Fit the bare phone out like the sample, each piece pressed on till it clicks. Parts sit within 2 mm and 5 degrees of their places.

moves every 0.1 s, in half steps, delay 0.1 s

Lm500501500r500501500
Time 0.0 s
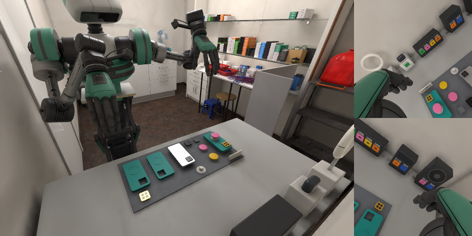C530 R452561355500600500543500410096t515488623i521606624m504606625r487607622l472604602e384572390 L528540422500600501457499590096t515512623i521394624m504394625r487393622l472396602e523544510

R500494500e492490487 L493508493500504500500t500494501i500506501m500506500r500506500l500504502
R500486500e478474465 L479520481498512499500t500489501i500511501m500512500r500512500l500509504
R495478487e469460454 L464536465498522499500t500492501i500507501m500512500r500512500
R490474466e467454453 L451550451500532500500t500494500i500505500m500505500r500505500l500504502
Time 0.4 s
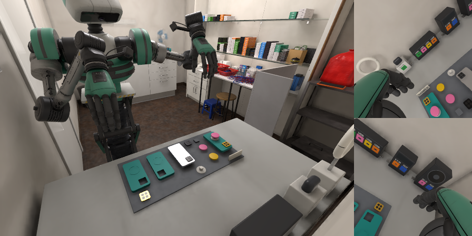C530 R452559355499600500543500410096t515488623i521606624m504606625r487607622l472604602e382570386 L525543419501600500463500593086t515504624i521403626m504403625r488403622l472402605e523544510

R485478438e458448451 L444556441500536500500t500494501i500503500r500503500l500502502
R480490410e455456459 L440560439499538502500t500479501i500511501m500504500r500501500e510472490
R476496395e465468473 L442560440499538502500t500499500i500499500m500501500e510488475
R477500394 L445560439497538500500t500490500i500505500m500504500e506528450
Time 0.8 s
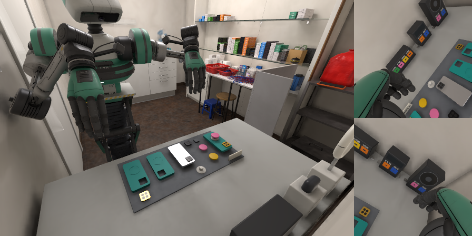C530 R449556342499600500543501410096t515488623i521606624m504606625r487607622l472604602e374559376 L515554409500600501485499599072t515494625i521409626m504407625r488407622l472406607e524540509

R498498499 L511482515500490500500t500509499i500497499m500499500e498498510
hold
R497498500500500500500
hold
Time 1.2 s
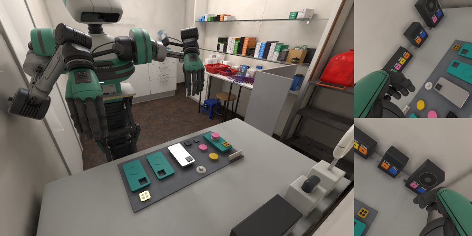C530 R449555341499600500543500410096t515488623i521606624m504606625r487607622l472604602e373559376 L513556408500600501488499599074t515497625i521408625m504408625r488407622l472407608e524540508

hold
hold
R503492500498498499500e496490495
R512476501493498495500e490474486
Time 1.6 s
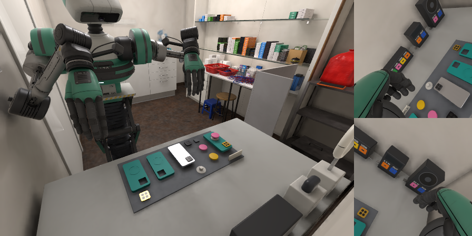C530 R449556341499600501543501410096t515488623i521606624m504606625r487607622l472604602e373559376 L513556408500600501488499599076t515498625i521408625m504407625r488407622l472407608e524539508

R517456497489496492500e484452474
R496504499501500498500
hold
hold
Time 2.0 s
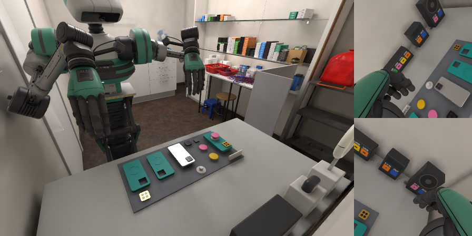C530 R451555341500600500544500410096t515488623i521606624m504606625r487607622l472604602e373558375 L514556408500600501488499599076t515498625i521408625m504407625r488407622l472407608e524539508

hold
R495500497
Re505504503
Re523518516
Re538532529
Re545534536
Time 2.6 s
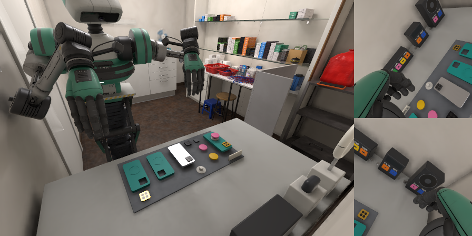C530 R450555341500600500544500410096t515488623i521606624m504606625r487607622l472604602e375560377 L513555407500600501488499599076t515498625i521408625m504407625r488407622l472407608e524539508

R503498502e549530539
Re544524535
hold
hold
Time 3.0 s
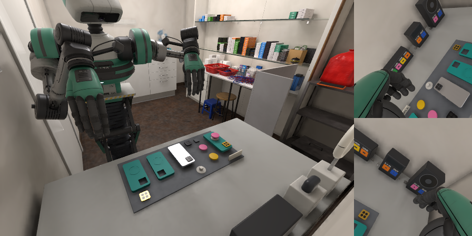C530 R450555341500600500544500410096t515488623i521606624m504606625r487607622l472604602e384566385 L514556408500600501488499599076t515498625i521408625m504407625r488407622l472407608e524539508

hold
hold
hold
L488512489500508500500
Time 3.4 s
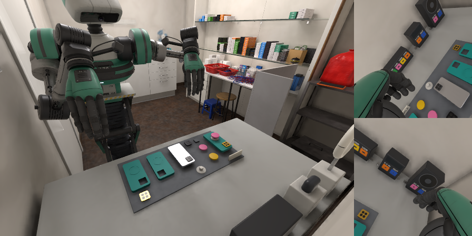C530 R450555341500600500544500410096t515488623i521606624m504606625r487607622l472604602e385567385 L513555408500600501488499599076t515498625i521408625m504407625r488407622l472407608e524539508

L474526474497516500500
L463540459497524500500e501536464
L451552448500532500500
L444558441500536500500
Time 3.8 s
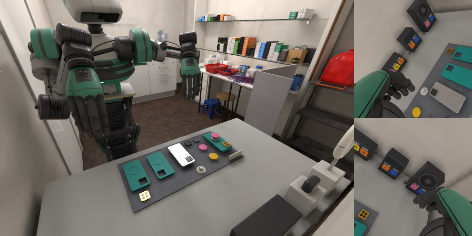C530 R450555341500600500544500410096t515488623i521606624m504606625r487607622l472604602e385567385 L509561403500600500498500600076t515498625i521408625m504407625r488407622l472407608e525542504

L442560440498538499500
L442558443498536499500
L444558444500536500500
L444558444499536502500
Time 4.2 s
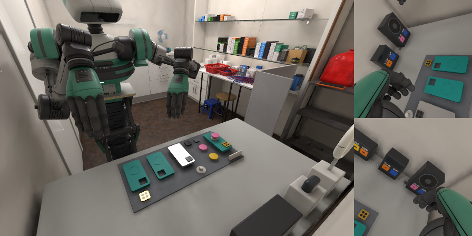C530 R450555341500600500544500410096t515488623i521606624m504606625r487607622l472604602e385567385 L496573390500600500526499597076t515498625i521408625m504407625r488407622l472407608e522556489

L444558444497536500500
L444558444498536499500
L444558444500536500500
L444556444499534502500
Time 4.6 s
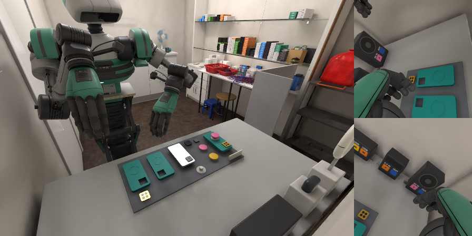C530 R450555341500600500544500410096t515488623i521606624m504606625r487607622l472604602e385567385 L484586378500600500551499586076t515498625i521408625m504407625r488407622l472407608e517564474

L444556444499534502500
L444558444498536499500
L444558444498536499500
L445558447497534500500
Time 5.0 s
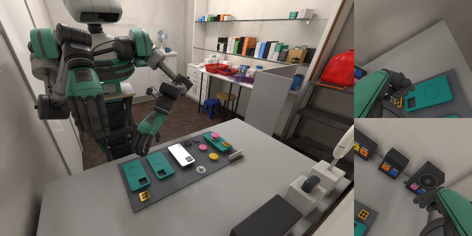C530 R450555341500600500544500410096t515488623i521606624m504606625r487607622l472604602e385567385 L472599365500600501572499569076t515498625i521408625m504407625r488407622l472407608e508568459

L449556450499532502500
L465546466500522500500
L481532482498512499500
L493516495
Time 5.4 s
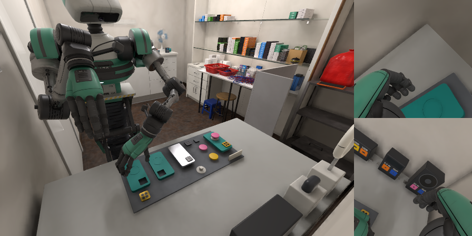C530 R450555341500600500544500410096t515488623i521606624m504606625r487607622l472604602e385567385 L462611355500600501586500551076t515498625i521408625m504407625r488407622l472407608e498569446

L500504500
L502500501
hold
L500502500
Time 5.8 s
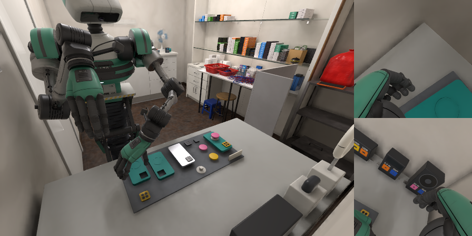C530 R450555341500600500544500410096t515488623i521606624m504606625r487607622l472604602e385567385 L461613354500600500587500549076t515498625i521408625m504407625r488407622l472407608e497569445

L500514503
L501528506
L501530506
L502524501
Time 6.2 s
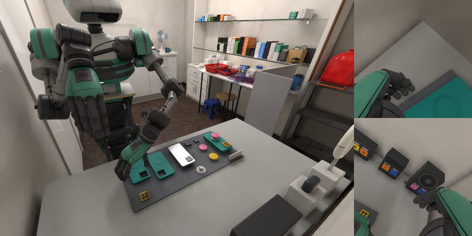C530 R450555341500600500544500410096t515488623i521606624m504606625r487607622l472604602e385567385 L461616355500600500587500550076t515498625i521408625m504407625r488407622l472407608e496571446

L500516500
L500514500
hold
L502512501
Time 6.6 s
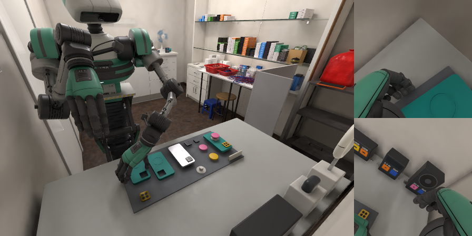C530 R450555341500600500544500410096t515488623i521606624m504606625r487607622l472604602e385567385 L461618355501600500587500550077t515500624i521408625m504407625r488407622l472407608e495571446

hold
hold
L502500504t499498500
L501488506500502503500
L499478504
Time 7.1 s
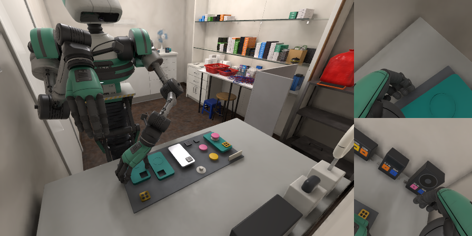C530 R450555341500600500544500410096t515488623i521606624m504606625r487607622l472604602e385567385 L462618355501600500587499550077t515499624i521408625m504407625r488407622l472407608e496571446

L499472502
L500480500
Lt501501500
hold
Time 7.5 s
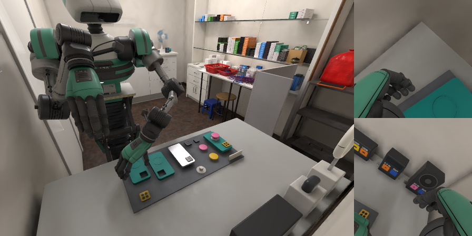C530 R450555341500600500544500410096t515488623i521606624m504606625r487607622l472604602e385567385 L462614355500600501587500549076t514498624i521408625m504407625r488407622l472407608e497570446

hold
L498496513
L496494527
L496498534
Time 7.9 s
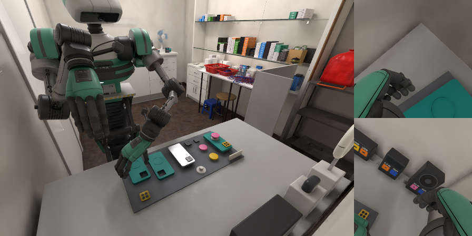C530 R450555341500600500544500410096t515488623i521606624m504606625r487607622l472604602e385567385 L461614357500600500587500549076t515499624i521408625m504407625r488407622l472407608e497571447

L497504532500498500500
L499504519
hold
hold
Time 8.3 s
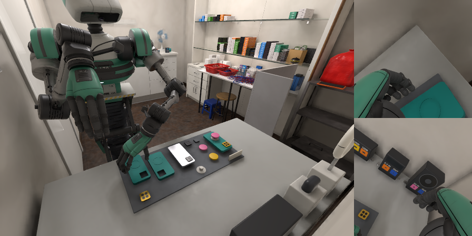C530 R450555341500600500544500410096t515488623i521606624m504606625r487607622l472604602e385567385 L461614362500600500587500550076t515499624i521408625m504407625r488407622l472407608e500573452

L497510498
L496520499500502500500
L497524500
L500522500
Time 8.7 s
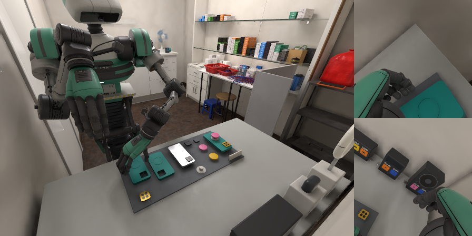C530 R450555341500600500544500410096t515488623i521606624m504606625r487607622l472604602e385567385 L460617362500600500587500549076t515499624i521408625m504407625r488407622l472407608e499573452

L500516500
L499510502
hold
L500502500
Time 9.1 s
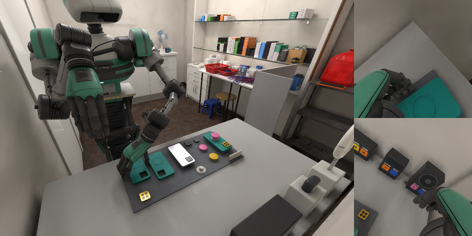C530 R450555341500600500544500410096t515488623i521606624m504606625r487607622l472604602e385567385 L460620362500600500587500549076t515499624i521408625m504407625r488407622l472407608e498574452

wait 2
Lt500496500i500503500m500503500r500503500l500503501
Lt500494500i500505500m500505500r500505500l500505501
Lt500494500i500505500r500505500l500506501
Lt500494500i500505500m500505500r500505500l500502500
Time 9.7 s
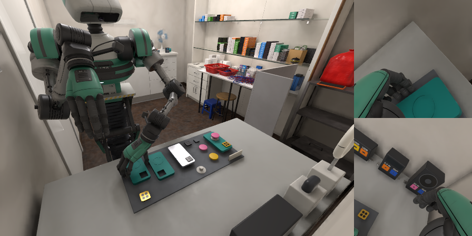C530 R450555341500600500544500410096t515488623i521606624m504606625r487607622l472604602e385567385 L460620362500600500587500549071t515496624i521411625m504409625r488410622l473412610e498574452

Lt499500500i500501500m500505500r500505500l499499499
Lm500505500r500505500l499497498
Lt500498500i500501500m499500500r499500500l499498498
Lt500491500i500504500r500499500
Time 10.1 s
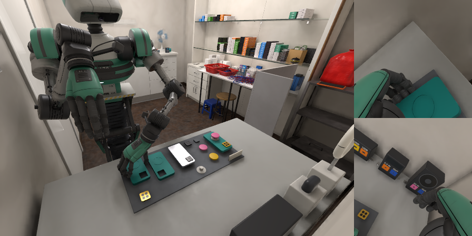C530 R450555341500600500544500410096t515488623i521606624m504606625r487607622l472604602e385567385 L460620362500600500587500549067t515495624i521413625m504413625r488415622l473418611e498574452

Lt500486500i500506500m500501500r500501500
Lt500486500i500507500r501501500
L498498499m501503500
L498492499i500508500m500504500r500502500l500501500
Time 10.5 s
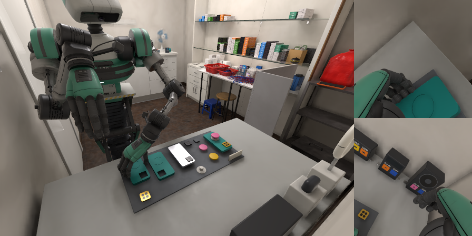C530 R450555341500600500544500410096t515488623i521606624m504606625r487607622l472604602e385567385 L460620362500600500587500549065t515492624i521413625m504412625r488414622l473416609e498574452

L500486500
L502474501
L503466502
L509458504
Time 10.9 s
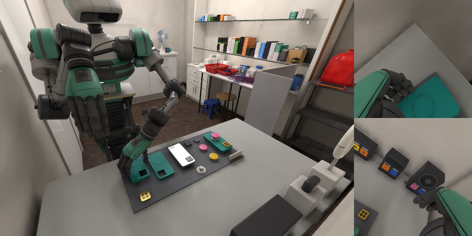C530 R450555341500600500544500410096t515488623i521606624m504606625r487607622l472604602e385567385 L460617362500600500587500549065t515493624i521413625m504413625r487414622l473417609e499573452

L523454509
L548462519
L573474529
L590486536
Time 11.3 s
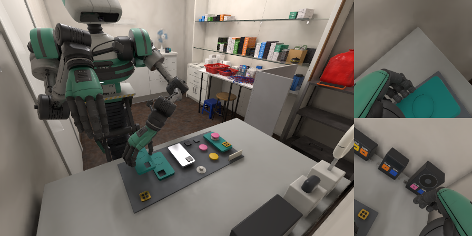C530 R450555341500600500544500410096t515488623i521606624m504606625r487607622l472604602e385567385 L468608365500600500587500549065t515493624i521413625m504413625r487414622l473417609e503571454

L597492536
L597494536500500500500
L594494536e534480538
L592496535
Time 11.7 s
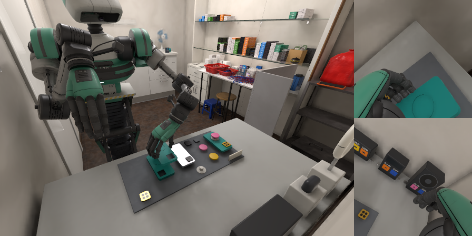C530 R450555341500600500544500410096t515488623i521606624m504606625r487607622l472604602e385567385 L486606372500600500587500549065t515493624i521413625m504413625r487414622l473417609e510568463

L585498532
L560506522
L532512513
L513510506
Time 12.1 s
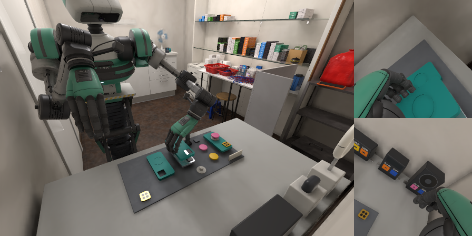C530 R450555341500600500544500410096t515488623i521606624m504606625r487607622l472604602e385567385 L504607379500600500587500549065t515493624i521413625m504413625r487414622l473417609e515565469

hold
hold
hold
L500514500
L503528500500502500500
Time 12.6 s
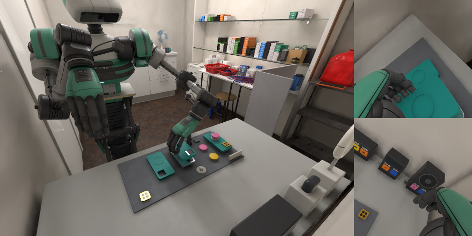C530 R450555341500600500544500410096t515488623i521606624m504606625r487607622l472604602e385567385 L505608379500600500587500549065t515493624i521413625m504413625r487414622l473417609e515565470

L502530501
L502524501
L500520500
L500518500
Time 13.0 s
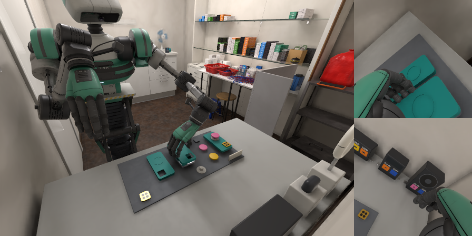C530 R450555341500600500544500410096t515488623i521606624m504606625r487607622l472604602e385567385 L505614379500600500588500548065t515493624i521413625m504413625r487414622l473417609e514566469

L500516500
L500514500
hold
hold
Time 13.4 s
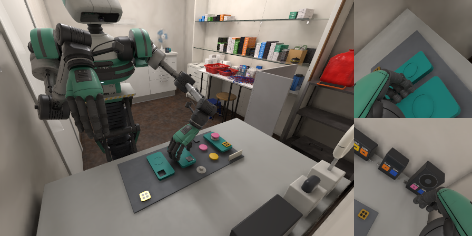C530 R450555341500600500544500410096t515488623i521606624m504606625r487607622l472604602e385567385 L505617379500600500588500548065t515493624i521413625m504413625r487414622l473417609e513568469

Lt500490500i499506500m501503500
L500498500t500497500i500502500m500501500r500501500
L500492500t500501500i500499500m500499500r500499500l500499500
L500484500t500501500m500498500r500498500l500498500
L499478502t500501500i500498500m500498500r500497500l500497500
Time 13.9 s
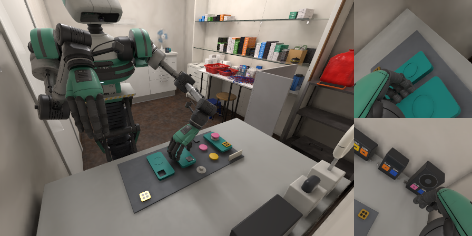C530 R450555341500600500544500410096t515488623i521606624m504606625r487607622l472604602e385567385 L505617379500600500588500548066t515494624i521413625m504413625r487414622l473417609e513567469

L502478504t500502500i500497500m500497500r500497500l500497500
L519484511t500505500i500495500m500495500r500494500l501496500
L536492518m500496500l501494499
L546498522505500493500l500496499
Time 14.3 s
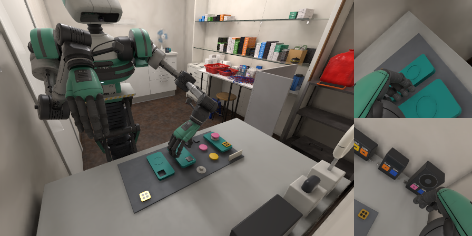C530 R450555341500600500544500410096t515488623i521606624m504606625r487607622l472604602e385567385 L506613380500600500588500548071t515496624i521410625m504410625r487410622l472412609e514566470

L544502521506500487500l499496498
L525506513504500491500
L508514506
L499520502
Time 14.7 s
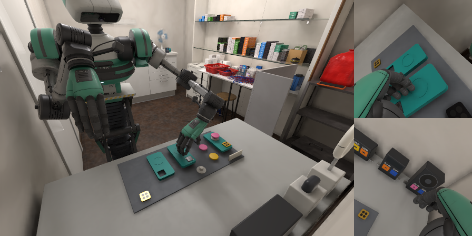C530 R450555341500600500544500410096t515488623i521606624m504606625r487607622l472604602e385567385 L515613384506600503587494548078t515499624i521407625m504407625r487406622l473408608e516564472

L500522500
L502528501
L502532501
R502502497 L500534503
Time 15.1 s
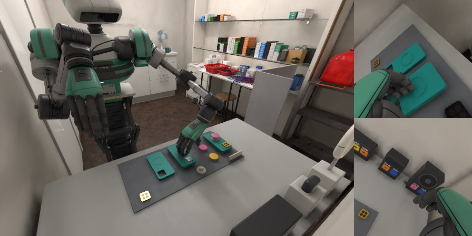C530 R450554341500600500544500410096t515488623i521606624m504606625r487607622l472604602e385567385 L515615384504600501587495548077t515499624i521407625m504407624r487406622l473409608e516565472

L500536503
hold
L502534501m499498502
L500520503i499499501m499497502
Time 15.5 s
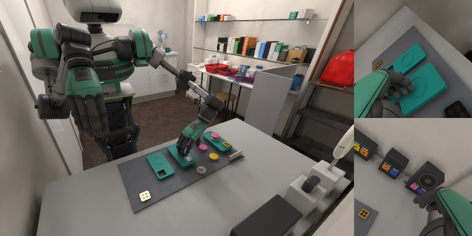C530 R450554341500600500544500410096t515488623i521606624m504606625r487607622l472604602e385567385 L515615384502600500587498548077t515499624i521407625m504408624r487406622l473409608e515565472

L500504503
L500490500
L497476498
L479460488499500502500
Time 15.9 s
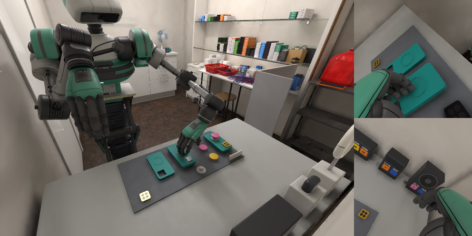C530 R450555341500600500544500410096t515488623i521606624m504606625r487607622l472604602e385567385 L515614385504600502587496548078t515499624i520406626m504406626r487406622l473409608e516565472

L465454480494500508500i501500500m501501500
L471470485496500509500m501501499
hold
L498500499m500501499
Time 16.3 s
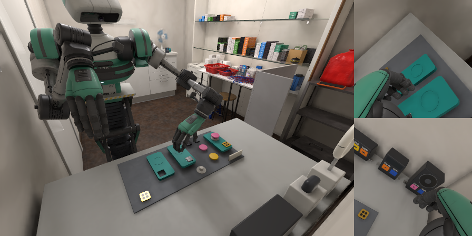C530 R450555341500600500544500410096t515488623i521606624m504606625r487607622l472604602e385567385 L510606382500600500587500548079t515500624i521406626m504406626r487406622l473409608e516564471

Le503494502
hold
hold
hold
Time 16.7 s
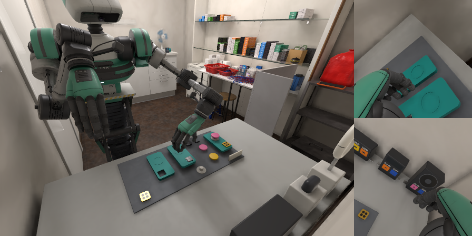C530 R450555341500600500544500410096t515488623i521606624m504606625r487607622l472604602e385567385 L510606381499600500587500548078t515500624i521406626m504407625r487406622l473409608e516563471

Lt500502500i499498500m500505499r500501500
Lt500505500i497494500m500526491r500517497l500502501
Lt500509499i495491498m501540474r501544480l503532499
Lt500510499i495492498m502539461r502547460l507552478
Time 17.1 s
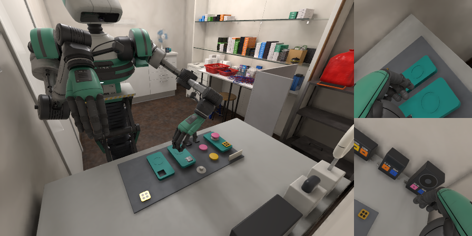C530 R450555341500600500544500410096t515488623i521606624m504606625r487607622l472604602e385567385 L510606381499600500587500549077t515502624i520403626m504417623r487412621l473409609e516563471

Li498494498m500522462r503530452l506544454
Li498497499m501508478r502510467l503517456
Lt500501500m501502491l499499478
Lm501500496l500499494
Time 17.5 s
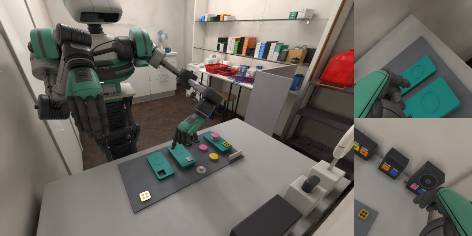C530 R450555341500600500544500410096t515488623i521606624m504606625r487607622l472604602e385567385 L510606381499600500587500549071t515512623i515395624m506456577r490459569l479462565e516563471

Lm500500498r500500498l500500498
L498500499500498500500t500497501i500503501l500500497
L490502486500488500500t500491502i500508502
L479506471500474500500t500487501i500512501
L464510453500458500500t500488500i500510500
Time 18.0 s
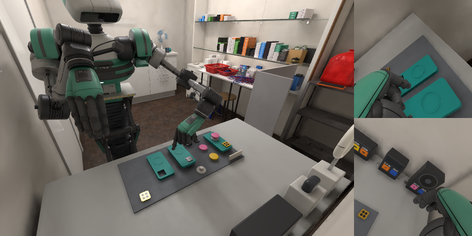C530 R450555341500600500544500410096t515488623i521606624m504606625r487607622l472604602e385567385 L509607380500600500586500552066t515509624i515400625m506456575r490460566l478461560e516564471

L455512439500446500500t500491497i500506498
L449512433500440500500t500491491i500508490
L449514433498438499500t501488483i501512482
L449514433498438499500i501510484
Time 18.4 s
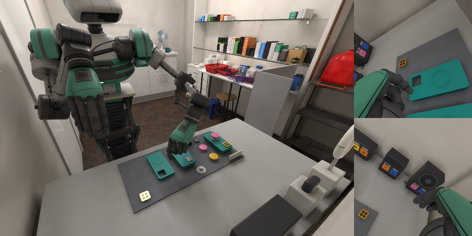C530 R450555341500600500544500410096t515488623i521606624m504606625r487607622l472604602e385567385 L501609368499600501561500579043t515493621i515413623m506456575r490460566l478461560e513567468

L449514433498438499500t500495494i501504495
L449512433498438499500t499498499i499501501m500500499r500500499l501500499
L449512433500438500500t500499498i500502499m500500499r499500500
L449514433500438500500t500501499i500499499r500500501
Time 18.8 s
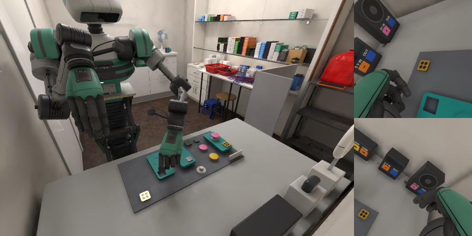C530 R450555341500600500544500410096t515488623i521606624m504606625r487607622l472604602e385567385 L490612354500600500520500598029t516484609i516423610m506456574r490460566l479461560e506572460

L449516433498438499500t500498499i500501499m500500499r500500499
L449516433500438497500t500498499i500501499m500500501r500500501
L451518437500442497500t499501502r500500499
L464518453500458497500t500499499m500500501r500500501l500500501
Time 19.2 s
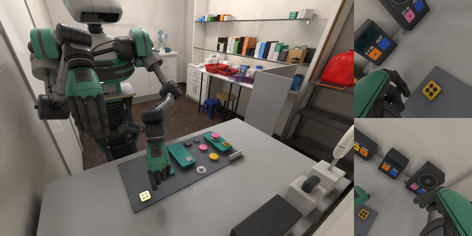C530 R450555341500600500544500410096t515488623i521606624m504606625r487607622l472604602e385567385 L480615339499600500475499597027t516482607i516424608m506456573r490460566l479461559e492574446

L478520475500474497500t501499499
L491514489
L497506498500496500500
hold
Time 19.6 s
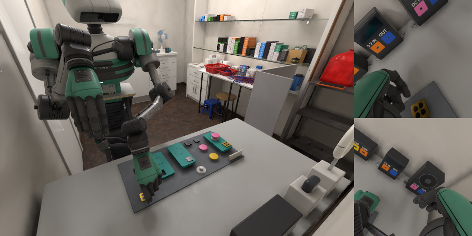C530 R450555341500600500544500410096t515488623i521606624m504606625r487607622l472604602e385567385 L475619332500600500455500589026t516481607i516425608m506456574r490460566l479461560e482573438

hold
L501512498
L502524497
L501526498
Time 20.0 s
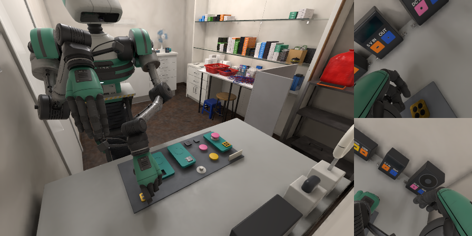C530 R450555341500600500544500410096t515488623i521606624m504606625r487607622l472604602e385567385 L475619332500600500454500589026t517481606i516425608m506456574r490460566l479461560e482573437

L500520500
L500512500
hold
hold
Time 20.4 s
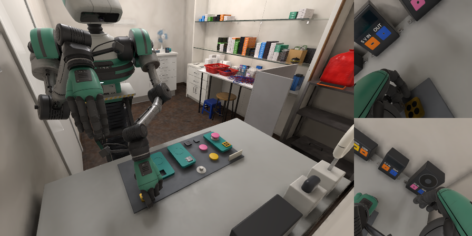C530 R450555341500600500544500410096t515488623i521606624m504606625r487607622l472604602e385567385 L475624331500600500454500589026t517481606i516425607m506456574r490460566l479461560e481573437

Lt500498500i500502501
Lt500496500i500505501
Lt500496500
Li500505500
Li500505500
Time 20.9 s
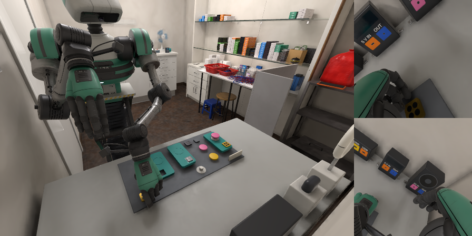C530 R450555341500600500544500410096t515488623i521606624m504606625r487607622l472604602e385567385 L475624331500600500454500589021t517478606i517428608m506456574r490460566l479461560e481573437

Li501505500
Lt501497500i501505500
Lt501496500i501505500
L499500502i500505500
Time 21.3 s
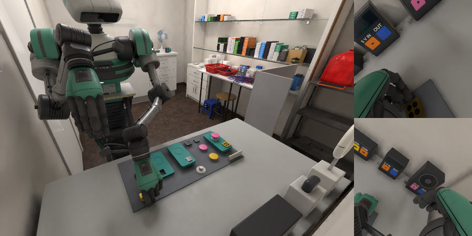C530 R450555341500600500544500410096t515488623i521606624m504606625r487607622l472604602e385567385 L475624331500600500454500589017t517477606i517433608m506456574r490460566l479461560e481574437

Lt500499499i500502499r500500499l500500499
Lt500497498i501504498m500500497r500500497l500500498
Lt500496498l501500497
Lm500500497r500500497
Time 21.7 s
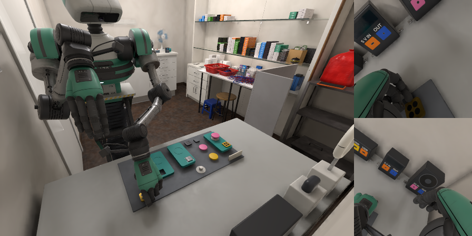C530 R450555341500600500544500410096t515488623i521606624m504606625r487607622l472604602e385567385 L475624332500600500454500589016t517476607i518434608m506456574r490460565l479461559e481574437

L500494500i500505498m500500497r500500497l501499497
L500484500m500500497r500500497
L501470498
L503460502t499497498m500500497r500500497l500500498
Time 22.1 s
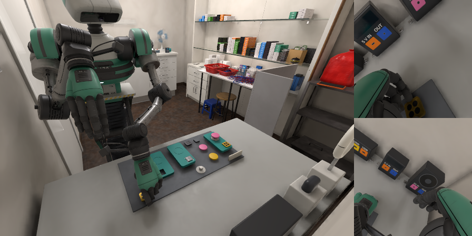C530 R450555341500600500544500410096t515488623i521606624m504606625r487607622l472604602e385567385 L475623332500600500454500589015t518475607i517433608m506456569r490460561l479460555e481574438

L514454515
L529454528m500500497r500499497l500500498
L553470549500498500500
L572488568m500500497l500499498e561514562
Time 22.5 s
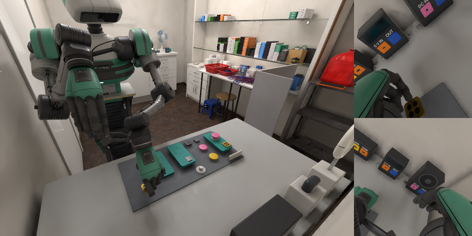C530 R450555341500600500544500410096t515488623i521606624m504606625r487607622l472604602e385567385 L478614335500600500454500589015t517475607i517433608m506456566r490460559l479460553e485573440

L581498576500498500500m500499498r499499499
L584498576500498500500
L583500577502498501500
L581500576502496501500m500500499r500499499l500499499
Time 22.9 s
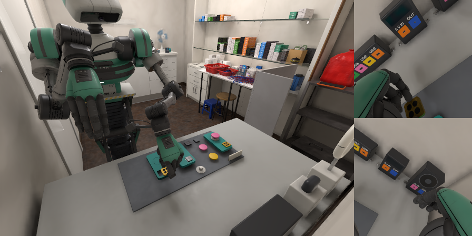C530 R450555341500600500544500410096t515488623i521606624m504606625r487607622l472604602e385567385 L494613350500600499453501588016t517475607i517433608m506455563r490458557l478459551e498576455

L579500575
L574502569500498500500
L552510548
L528516527e515492528
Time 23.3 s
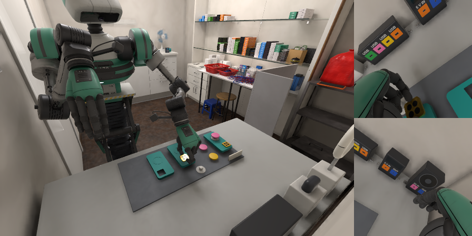C530 R450555341500600500544500410096t515488623i521606624m504606625r487607622l472604602e385567385 L511613366500600500451500587016t517475607i517433608m506455563r490458556l478458551e507576472

L512510511
L503504502
hold
hold
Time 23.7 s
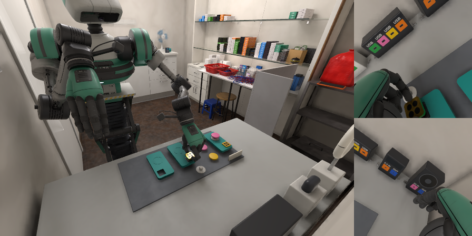C530 R450555341500600500544500410096t515488623i521606624m504606625r487607622l472604602e385567385 L515615370500600500451500587016t517475607i517433608m506455562r490458556l478458551e509575476

L498508503
L495516504500502500500
L496518502
L498514499
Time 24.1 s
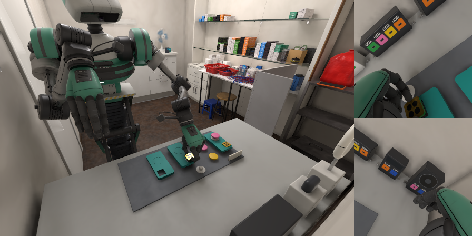C530 R450555341500600500544500410096t515488623i521606624m504606625r487607622l472604602e385567385 L514617370500600500451500587016t517475607i517433608m506455562r490458556l478458551e508575477

hold
L500502500
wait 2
L500500500t499499499i500503499
L500496500t500500501i500501500
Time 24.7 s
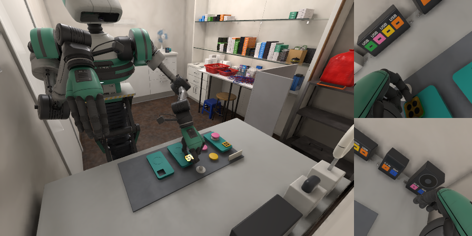C530 R450555341500600500544500410096t515488623i521606624m504606625r487607622l472604602e385567385 L514619370500600500451500587016t517475607i517433608m506455562r490458556l478458551e508576477

L500488500t500501500i500499500
L502482497t500502500i500498500
L510486478t500503500i500496500m500500501r500500501l500500501
L517496461t500503500i500495500m500501506r500500503l500501503
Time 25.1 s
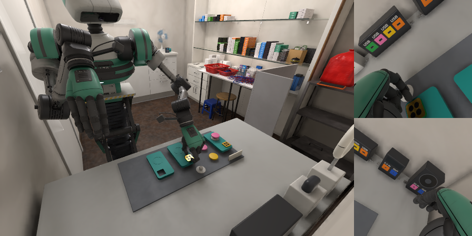C530 R450555341500600500544500410096t515488623i521606624m504606625r487607622l472604602e385567385 L514617370500600500451500587017t517476607i517432608m506455562r490458556l478458551e508575477

L513506470r500501503l501503504
L505514489m500500506r500502507l500501504
L500516500m500500506l500500502
L499518502m500500505r500500504l500500502
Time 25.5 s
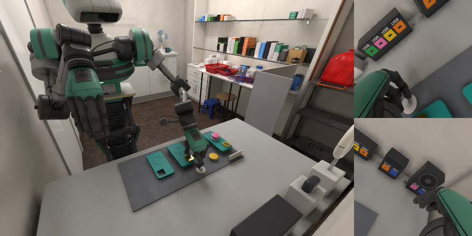C530 R450555340500600500544500410096t515488623i521606624m504606625r487607622l472604602e385567385 L517618364500600500451500587022t517479607i517427608m506456569r490459560l478461555e507575471

L499524502r500500502
L499526502t500501501l501500502
L500528503i499500500r500500501
L502528501l500500502
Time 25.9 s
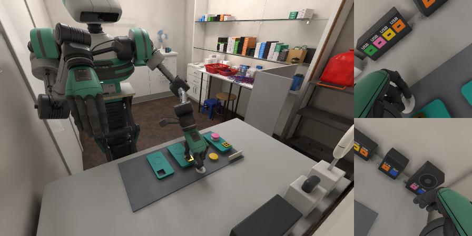C530 R450554341500600500544500410096t515488623i521606624m504606625r487607622l472604602e385567385 L517619364500600499451500587021t516478605i517427608m506456574r490460565l478460557e507575471

L502528501t501502503
L502528501
L503516502t502503504l501500501
L503502502
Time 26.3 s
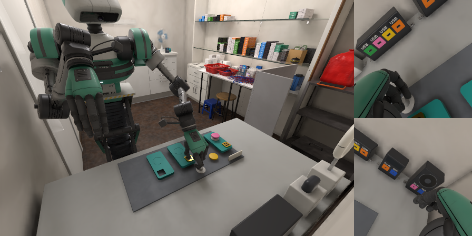C530 R449554341501600500544500410096t515488623i521606624m504606625r487607622l472604602e385567385 L517619364500600500451500587021t515477605i516427608m506456574r490460565l478460559e507575471

L502474501
L499450502t501503503
L499454502t500501500
Lt499499498
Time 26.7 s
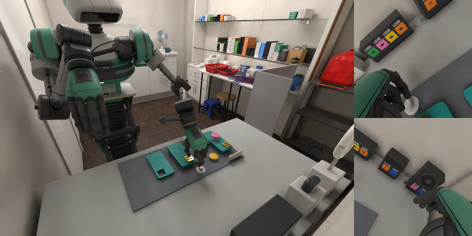C530 R450555340500600500544500410096t515488623i521606624m504606625r487607622l472604602e385567385 L517615364499600500451499587023t517480608i516427608m506456574r490460565l479460559e508574471

hold
Lm500500501r500500501
hold
hold
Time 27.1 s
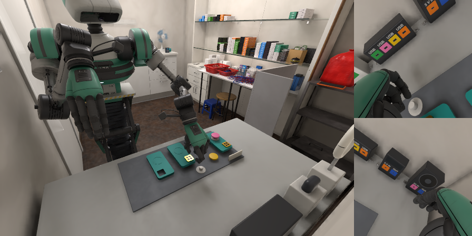C530 R450555341500600500544500410096t515488623i521606624m504606625r487607622l472604602e385567385 L517611364500600500451500587023t516479607i516427608m506456574r490460566l479460559e508574471

L506500499500508500500t501495500i501505500
L513504495500514500500
L522508489500522500500i501505500
L526510487500530500500t500498500i500502500
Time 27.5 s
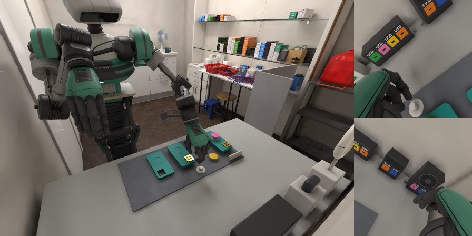C530 R450555341500600500544500410096t515488623i521606624m504606625r487607622l472604602e385567385 L518612364500600500456500590017t517476607i517431608m506456574r490460566l479460559e509573471

L529512486500532500500t500499500
L528512485500530500500t500500499i500503499m500500499r500500499l500500499
L519518491498522499500t500500499i500500499m500500499r500501500l500501500
L511520495497512500500m501500500r500501500
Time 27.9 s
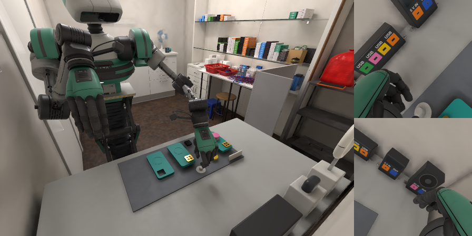C530 R450555341500600500544500410096t515488623i521606624m504606625r487607622l472604602e385567385 L524614361500600501474499597014t517474607i517433608m506456574r490460566l479460559e510570468

L503516500t500499500i500499500m500500501r500500501
L500504500r500499500
hold
hold
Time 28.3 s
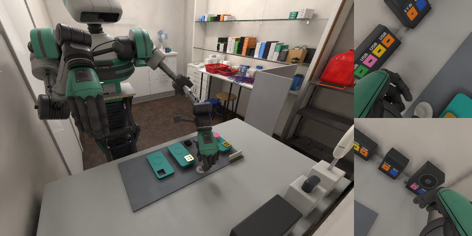C530 R450555341500600500544500410096t515488623i521606624m504606625r487607622l472604602e385567385 L526617360500600500482500598013t517473606i517433607m506456574r490460566l479461559e510570468

hold
L500518500500502500500
L500536500
L500536500
L500524500
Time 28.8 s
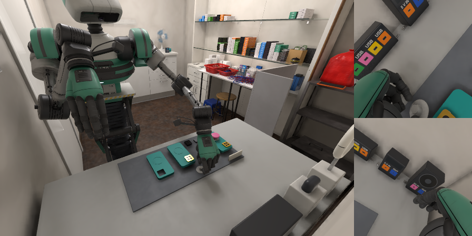C530 R450555341500600500544500410096t515488623i521606624m504606625r487607622l472604602e385567385 L526622360499600500483500599013t517473606i517433607m506456575r490460566l479461559e509571467

hold
L500502500
L500500500
hold
Lt500498501i500502501
Lt500496501i500504501
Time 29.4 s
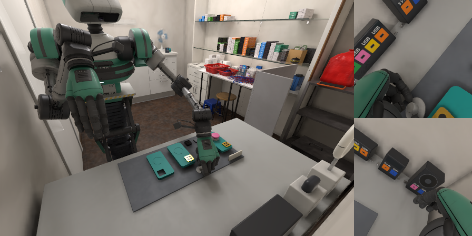C530 R450555341500600500544500410096t515488623i521606624m504606625r487607622l472604602e385567385 L526624360500600500483500599013t517473606i517433607m506456574r490460566l479461559e509572467

Lt500496500i500505500
Lt500497500i500505500
Lt500498500i500505500
Lt500503500i500505500
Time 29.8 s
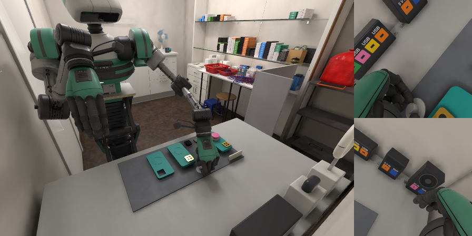C530 R450555341500600500544500410096t515488623i521606624m504606625r487607622l472604602e385567385 L526624360500600500483500599006t517469607i518438608m506457574r490460566l479461559e509572467

Li500505500
Lt500500499i500501499
Lt501495498i501502498m500500498r500500498l500499499
Lt501493498i501503498m500500497r500500497l501500497
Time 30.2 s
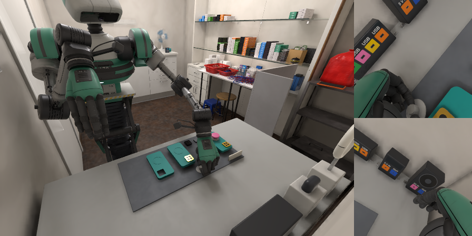C530 R450555341500600500544500410096t515488623i521606624m504606625r487607622l472604602e385567385 L526624360500600500483500599006t517470606i518442607m506457574r490459566l479461559e509572467

Li501504498m500500497r500500497l501500497
L500492500t500495498i501506497m500500497r500500497l501500497
L500484500t500495498m500500497r500500497
L500472500i501507497m500500497r500500497l500500498
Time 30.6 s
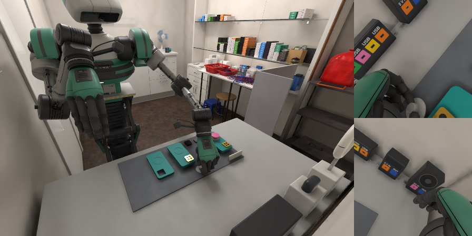C530 R450555341500600500544500410096t515488623i521606624m504606625r487607622l472604602e385567385 L526623360500600500483500599004t518467606i519441607m506456570r490460562l479461556e509572467

L495464504i501506497m500500497r500500497l500500498
L483458517e518488520
L467460533i501507497m500500497r500499497l500499498
L449474552
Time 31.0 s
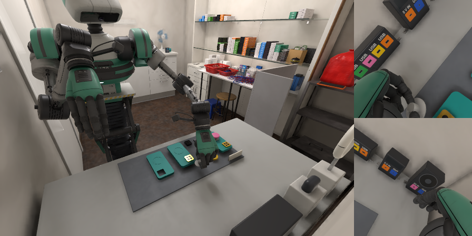C530 R450555341500600500544500410096t515488623i521606624m504606625r487607622l472604602e385567385 L523616363500600500483500599003t518467606i519441608m506456567r490460559l479461554e511570470

L433488568m500500497
L427498573m500499498r499499499l500499499
L430502568
L450510548503500500500
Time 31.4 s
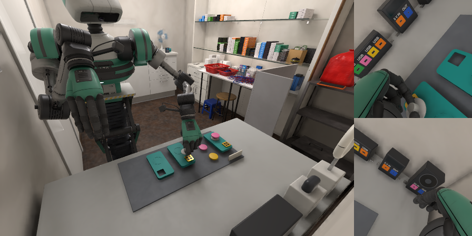C530 R450555341500600500544500410096t515488623i521606624m504606625r487607622l472604602e385567385 L509613377500600499483501599004t518467606i519441608m506456564r490458557l478459552e513571483

L473516528m500499499r500499499l500499499
L490512510
hold
hold
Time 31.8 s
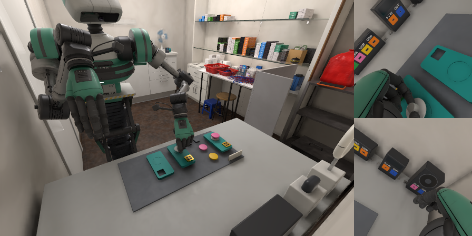C530 R450555341500600500544500410096t515488623i521606624m504606625r487607622l472604602e385567385 L504615382500600500483500599004t518467606i519441608m506455563r490458556l478458551e513571490

hold
L498504503
L499510504
L499512504
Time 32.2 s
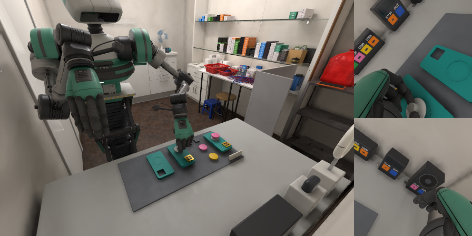C530 R450555341500600500544500410096t515488623i521606624m504606625r487607622l472604602e385567385 L504616382500600500483500599004t518467606i519441608m506455563r490458556l478458551e513571490

L500512503
L500516500
L500520500
L499522502
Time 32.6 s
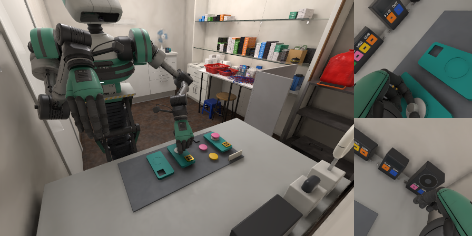C530 R450555341500600500544500410096t515488623i521606624m504606625r487607622l472604602e385567385 L504618382500600500483500599004t518467606i519441608m506455563r490458556l478458551e513571490

L499528502
L500530500
L500530500
L500532500
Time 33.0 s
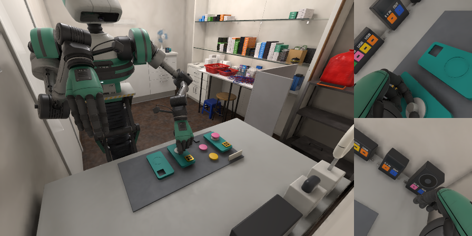C530 R450554342500600500544500410096t515488623i521606624m504606625r487607622l472604602e385567385 L504619382500600498483502599004t518467606i519441607m506455563r490458556l478458551e512572491

L500530500
L500520500
L500510500
L500504500
L500498500
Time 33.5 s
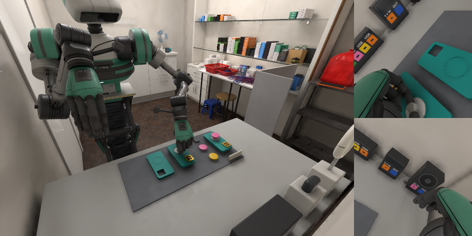C530 R450555341500600500544500410096t515488623i521606624m504606625r487607622l472604602e385567385 L504619382500600499483501599004t518467606i519441607m506455563r490458556l478458551e512572491

L500496500
hold
hold
Lt501494497r500499500
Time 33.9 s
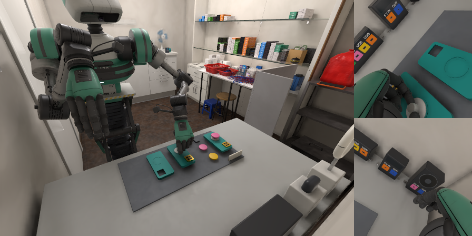C530 R450555341500600500544500410096t515488623i521606624m504606625r487607622l472604602e385567385 L504618382500600500483500599004t518467607i519441608m506455563r490458556l478458551e513572490

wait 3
L499496502t500497498i500503498
L499494502t499500500i500501500
L502488501t500501500i500499500
L502480501t500502500i500499500
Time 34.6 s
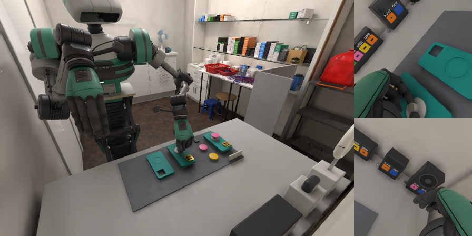C530 R450555341500600500544500410096t515488623i521606624m504606625r487607622l472604602e385567385 L504618383500600500483500599005t518467607i518441608m506455563r490457556l478458551e513571490

L503468502t500503500i500498499
L514462505500504500500t500504500i500495500m500501502r500501501l500501501
L546470515500512500500t500508500i499490499m500501505r500500503
L577484527500520500500t499512501i498486499m500500506r500501504l501502505
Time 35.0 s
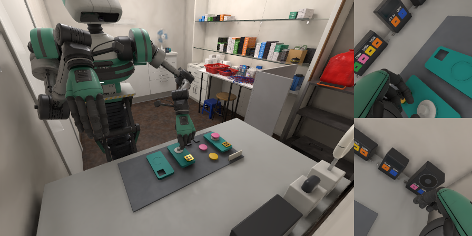C530 R450555341500600500544500410096t515488623i521606624m504606625r487607622l472604602e385567385 L506611383500600500485500599011t518472607i518436608m506455564r490457557l478459551e514569491

L595494535499524502500t498512501i498487500m500500506r500501503l501501504
L596502533499526502500m500500505r500503504l501501506
L583518528500522500500m500501505r500502504
L561532521500516500500r500502503l500501503
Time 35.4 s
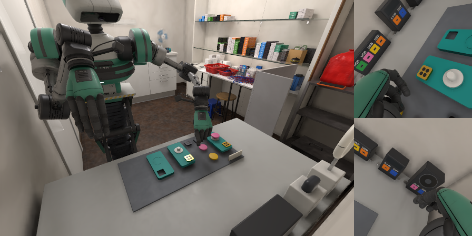C530 R450555341500600500544500410096t515488623i521606624m504606625r487607622l472604602e385567385 L526611390500600500503500600031t516485608i516422608m506456571r490460562l479461557e520560498

L531538512r500500502
L510532502r500500502l500500501
L500518500
L499506502
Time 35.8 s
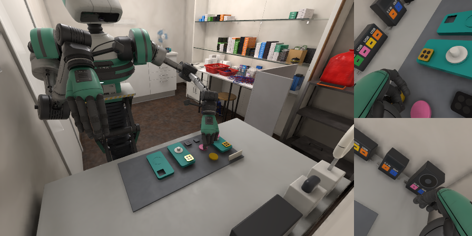C530 R450555341500600500544500410096t515488623i521606624m504606625r487607622l472604602e385567385 L532617392499600500508500600031t516485608i516422608m506456574r490460565l478461559e519560498

hold
hold
L498516499500502500500
L498530499
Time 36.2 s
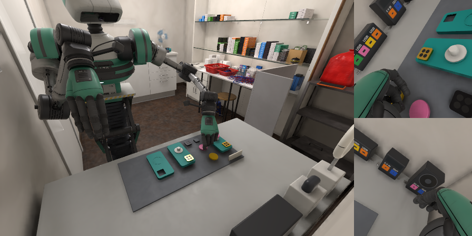C530 R450555341500600500544500410096t515488623i521606624m504606625r487607622l472604602e385567385 L532618393500600500508500600031t516485608i516422608m506456574r490460566l478461560e519560498

L498532499
L500522500
L500512500
hold
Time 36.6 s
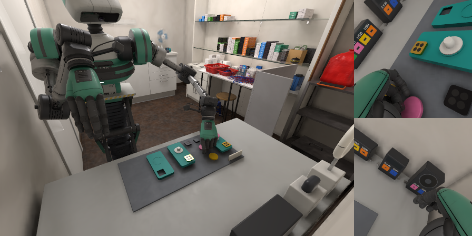C530 R450555341500600500544500410096t515488623i521606624m504606625r487607622l472604602e385567385 L532624392499600500509500600031t516485608i516422608m506456574r490460566l478461560e518563497

hold
Lt500497499i500503500
Lt501495499i500505500
hold
Lt501495500i501505500
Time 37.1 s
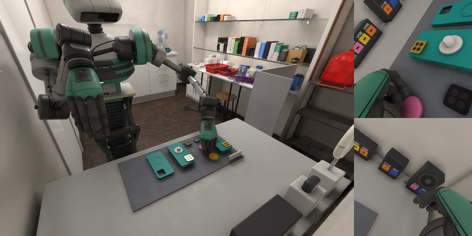C530 R450555341500600500544500410096t515488623i521606624m504606625r487607622l472604602e385567385 L532625392500600500509500600026t516482607i516425608m506456574r490460566l478461560e518563497

Li501505500
Lt500499500i500501500
Lt500500499i500502499
Lt500497499i501504498m500500497r500499498l501500498
Lt500496499i501505498r500500497
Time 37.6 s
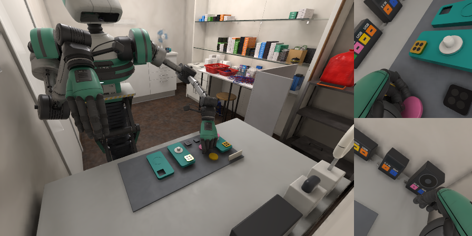C530 R450555341500600500544500410096t515488623i521606624m504606625r487607622l472604602e385567385 L532625392500600500509500600023t517480607i517428608m506456574r490460566l478461560e518563497

L500492500t500495498i501506498m500500497r500500497l501500497
L500484500t500494498m500500497r500500497
L500474500m500500497r500500497l501500497
L497466500i501506499m500500497r500500497
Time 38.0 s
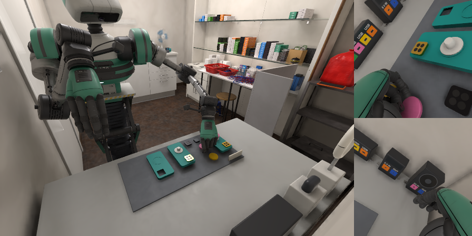C530 R450555341500600500544500410096t515488623i521606624m504606625r487607622l472604602e385567385 L532624392500600500509500600021t516479606i517429607m506456571r490460563l479461557e518563497

L491456499500496500500m500500497r500500497l500500498
L482452495500490500500t501495499m500500497r500499497l500500498
L466458489500480500500
L451468486500470500500m500500497l500499498
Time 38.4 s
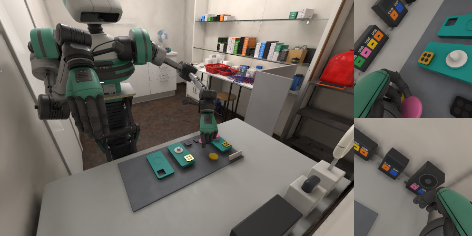C530 R450555341500600500544500410096t515488623i521606624m504606625r487607622l472604602e385567385 L530615392500600500505500600021t517478606i517429608m506456566r491460558l479461554e519559498

L444484483500466500500
L441494480502464501500m500499498r499499499
L441498480502464501500
L442498482500464500500r499499499l500499499
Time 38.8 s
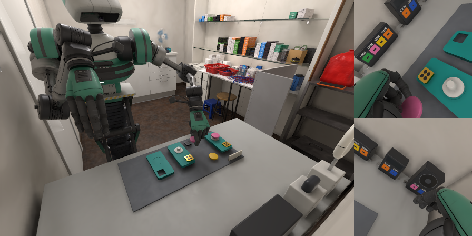C530 R450555341500600500544500410096t515488623i521606624m504606625r487607622l472604602e385567385 L519610388500600500481500598021t517478606i517429608m506456563r490459557l479460552e518563497

L442502482500464500500
L445502481500466500500
L458510487500474500500i500507498r500498499l500499500
L476514493500484500500
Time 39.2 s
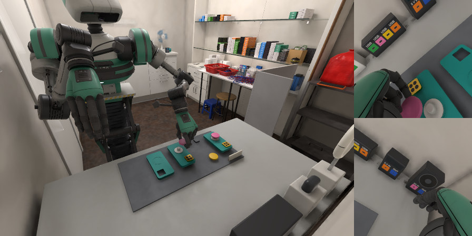C530 R450555341500600500544500410096t515488623i521606624m504606625r487607622l472604602e385567385 L507610384499600500456500590021t517478606i517429608m506455563r490458556l478459551e513571489

L490510498
hold
hold
L500500500
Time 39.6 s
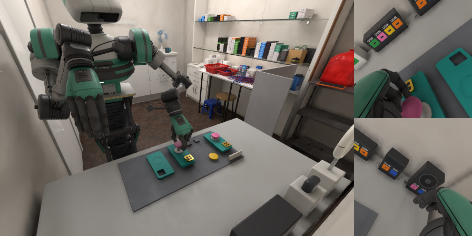C530 R450555341500600500544500410096t515488623i521606624m504606625r487607622l472604602e385567385 L503612383499600500450500587021t517478606i517429608m506455563r490457555l478458551e510574487

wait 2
L498506499
L497514500
L497514500
L498512499
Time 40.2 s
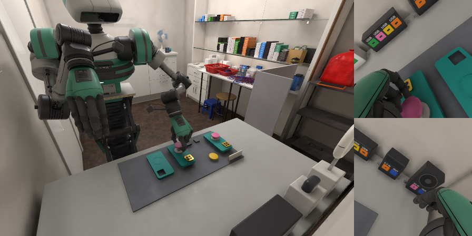C530 R450555341500600500544500410096t515488623i521606624m504606625r487607622l472604602e385567385 L503614383499600500450500587021t517478606i517429608m506455563r490457555l478458551e510575487

L498510499
L500508500
hold
hold
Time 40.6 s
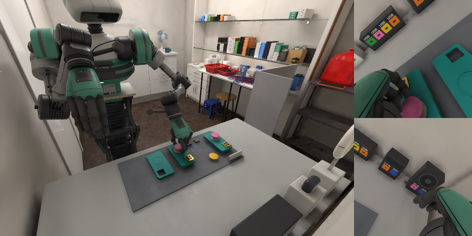C530 R450555341500600500544500410096t515488623i521606624m504606625r487607622l472604602e385567385 L503616383499600500450500587021t517478606i517429608m506455563r490457555l478458551e509575487

Lt500497499i501505498
L500496500t500499500i500502500
L500490500t500501500i500499500
L500482500t500502500i500499500
L499478502t500502500i500499500
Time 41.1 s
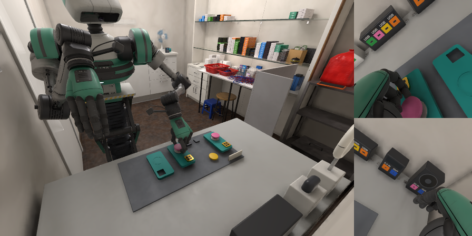C530 R450555341500600500544500410096t515488623i521606624m504606625r487607622l472604602e385567385 L503615383499600500450500587023t517479607i516428608m506455563r490457555l478458551e509575487

L502480497t499503500i500498500
L514490476t499503500i500497500
L525500457i499497500m500500502r500501501l500501501
L520508468m500501506r500501502l500500503
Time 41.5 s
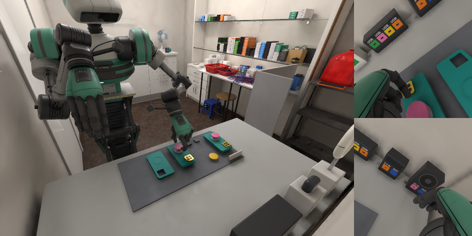C530 R450555341500600500544500410096t515488623i521606624m504606625r487607622l472604602e385567385 L504612381500600500450500587027t516482607i516425608m506455563r490457555l478458551e510575485

L508514489i500499499m500502507r500502506l500501504
L501516498t500499500m500501507r500501504l501503504
L499518502m500500505r500503504l501502504
L502526501r500502503l501501503
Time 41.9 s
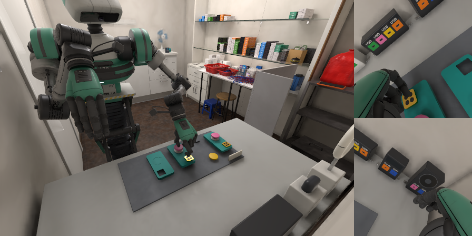C530 R450555341500600500544500410096t515488623i521606624m504606625r487607622l472604602e385567385 L507613376499600500450500587028t516483607i516423608m506457570r490459560l478460555e509575482

L503530500
L503532500t501501500r500500502l500500501
L503534500r500499501
Lt501502501r500499501
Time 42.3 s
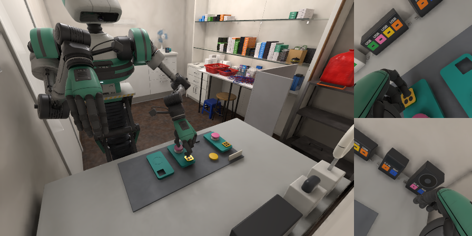C530 R449554342501600500544500410096t515488623i521606624m504606625r487607622l472604602e385567386 L507614377500600500450500587026t515481606i516423607m506457573r490461564l478461558e509576481

L503532500t502502501r500499501
L503520500t502503501
L503504500e505496503
L503468500t502503501e513488499
L500436500e513484495
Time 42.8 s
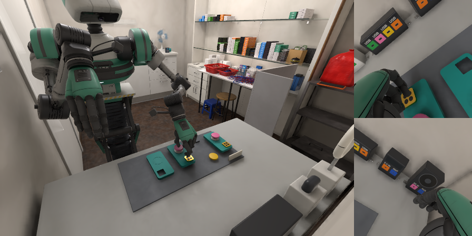C530 R450555341500600500544500410096t515488623i521606624m504606625r487607622l472604602e385567385 L507614376499600501450499587027t516482606i516423607m506457573r490460565l478461558e509575481

L499446502t499500500m500500501l501500501e509486494
L498476503t499499500r500500501
hold
hold
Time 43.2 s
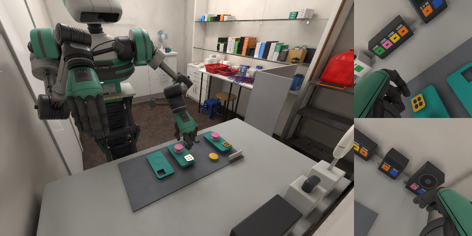C530 R450555341500600500544500410096t515488623i521606624m504606625r487607622l472604602e385567385 L507605376500600500450500587029t517484607i516423607m506457573r490460565l479461559e511573480

hold
hold
L498502499
hold
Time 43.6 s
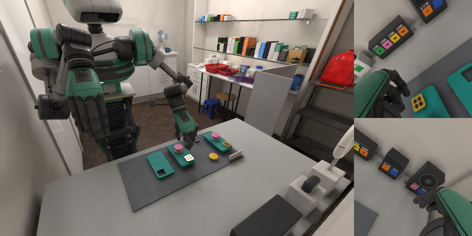C530 R450555341500600500544500410096t515488623i521606624m504606625r487607622l472604602e385567385 L507605376500600500450500587028t516483607i516423607m506457574r490460566l479461559e511573480

hold
hold
L507470515
L514440529
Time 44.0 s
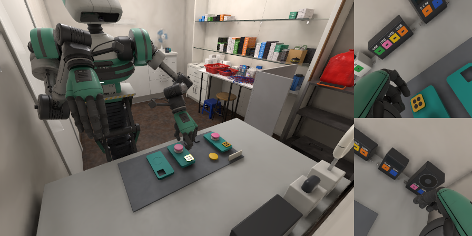C530 R450555341500600500544500410096t515488623i521606624m504606625r487607622l472604602e385567385 L507605377499600500450500587028t516483607i516423607m506457574r490460566l479461559e511573480

L516438536
L514452532
L509474519
L503492507
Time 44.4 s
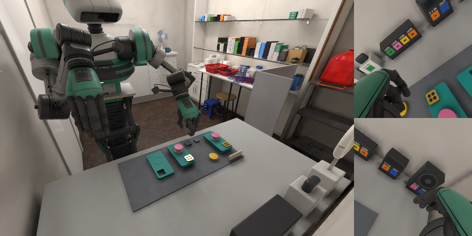C530 R450555341500600500544500410096t515488623i521606624m504606625r487607622l472604602e385567385 L510593383500600500450500587028t516483607i516423607m506457574r490460566l479461559e515568485

hold
hold
hold
hold
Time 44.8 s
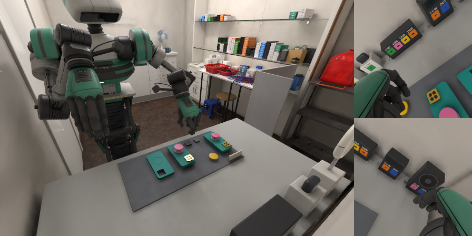C530 R450555341500600500544500410096t515488623i521606624m504606625r487607622l472604602e385567385 L510593384500600500450500587028t516483607i516423607m506457574r490460566l479461559e515568485

hold
hold
hold
hold
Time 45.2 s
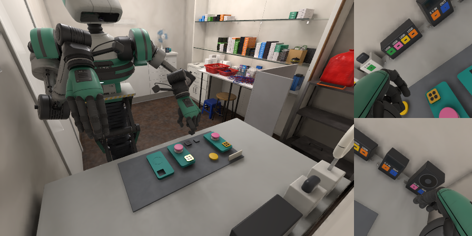C530 R450555341500600500544500410096t515488623i521606624m504606625r487607622l472604602e385567385 L510593384500600500450500587028t516483607i516423607m506457574r490460566l479461559e515568485

hold
hold
hold
hold
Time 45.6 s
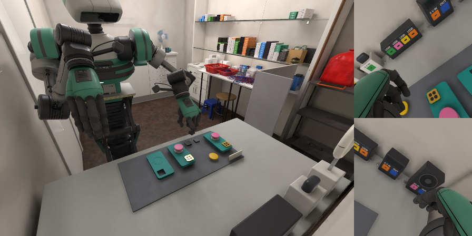C530 R450555341500600500544500410096t515488623i521606624m504606625r487607622l472604602e385567385 L510593384500600500450500587028t516483607i516423607m506457574r490460566l479461559e515568485

done
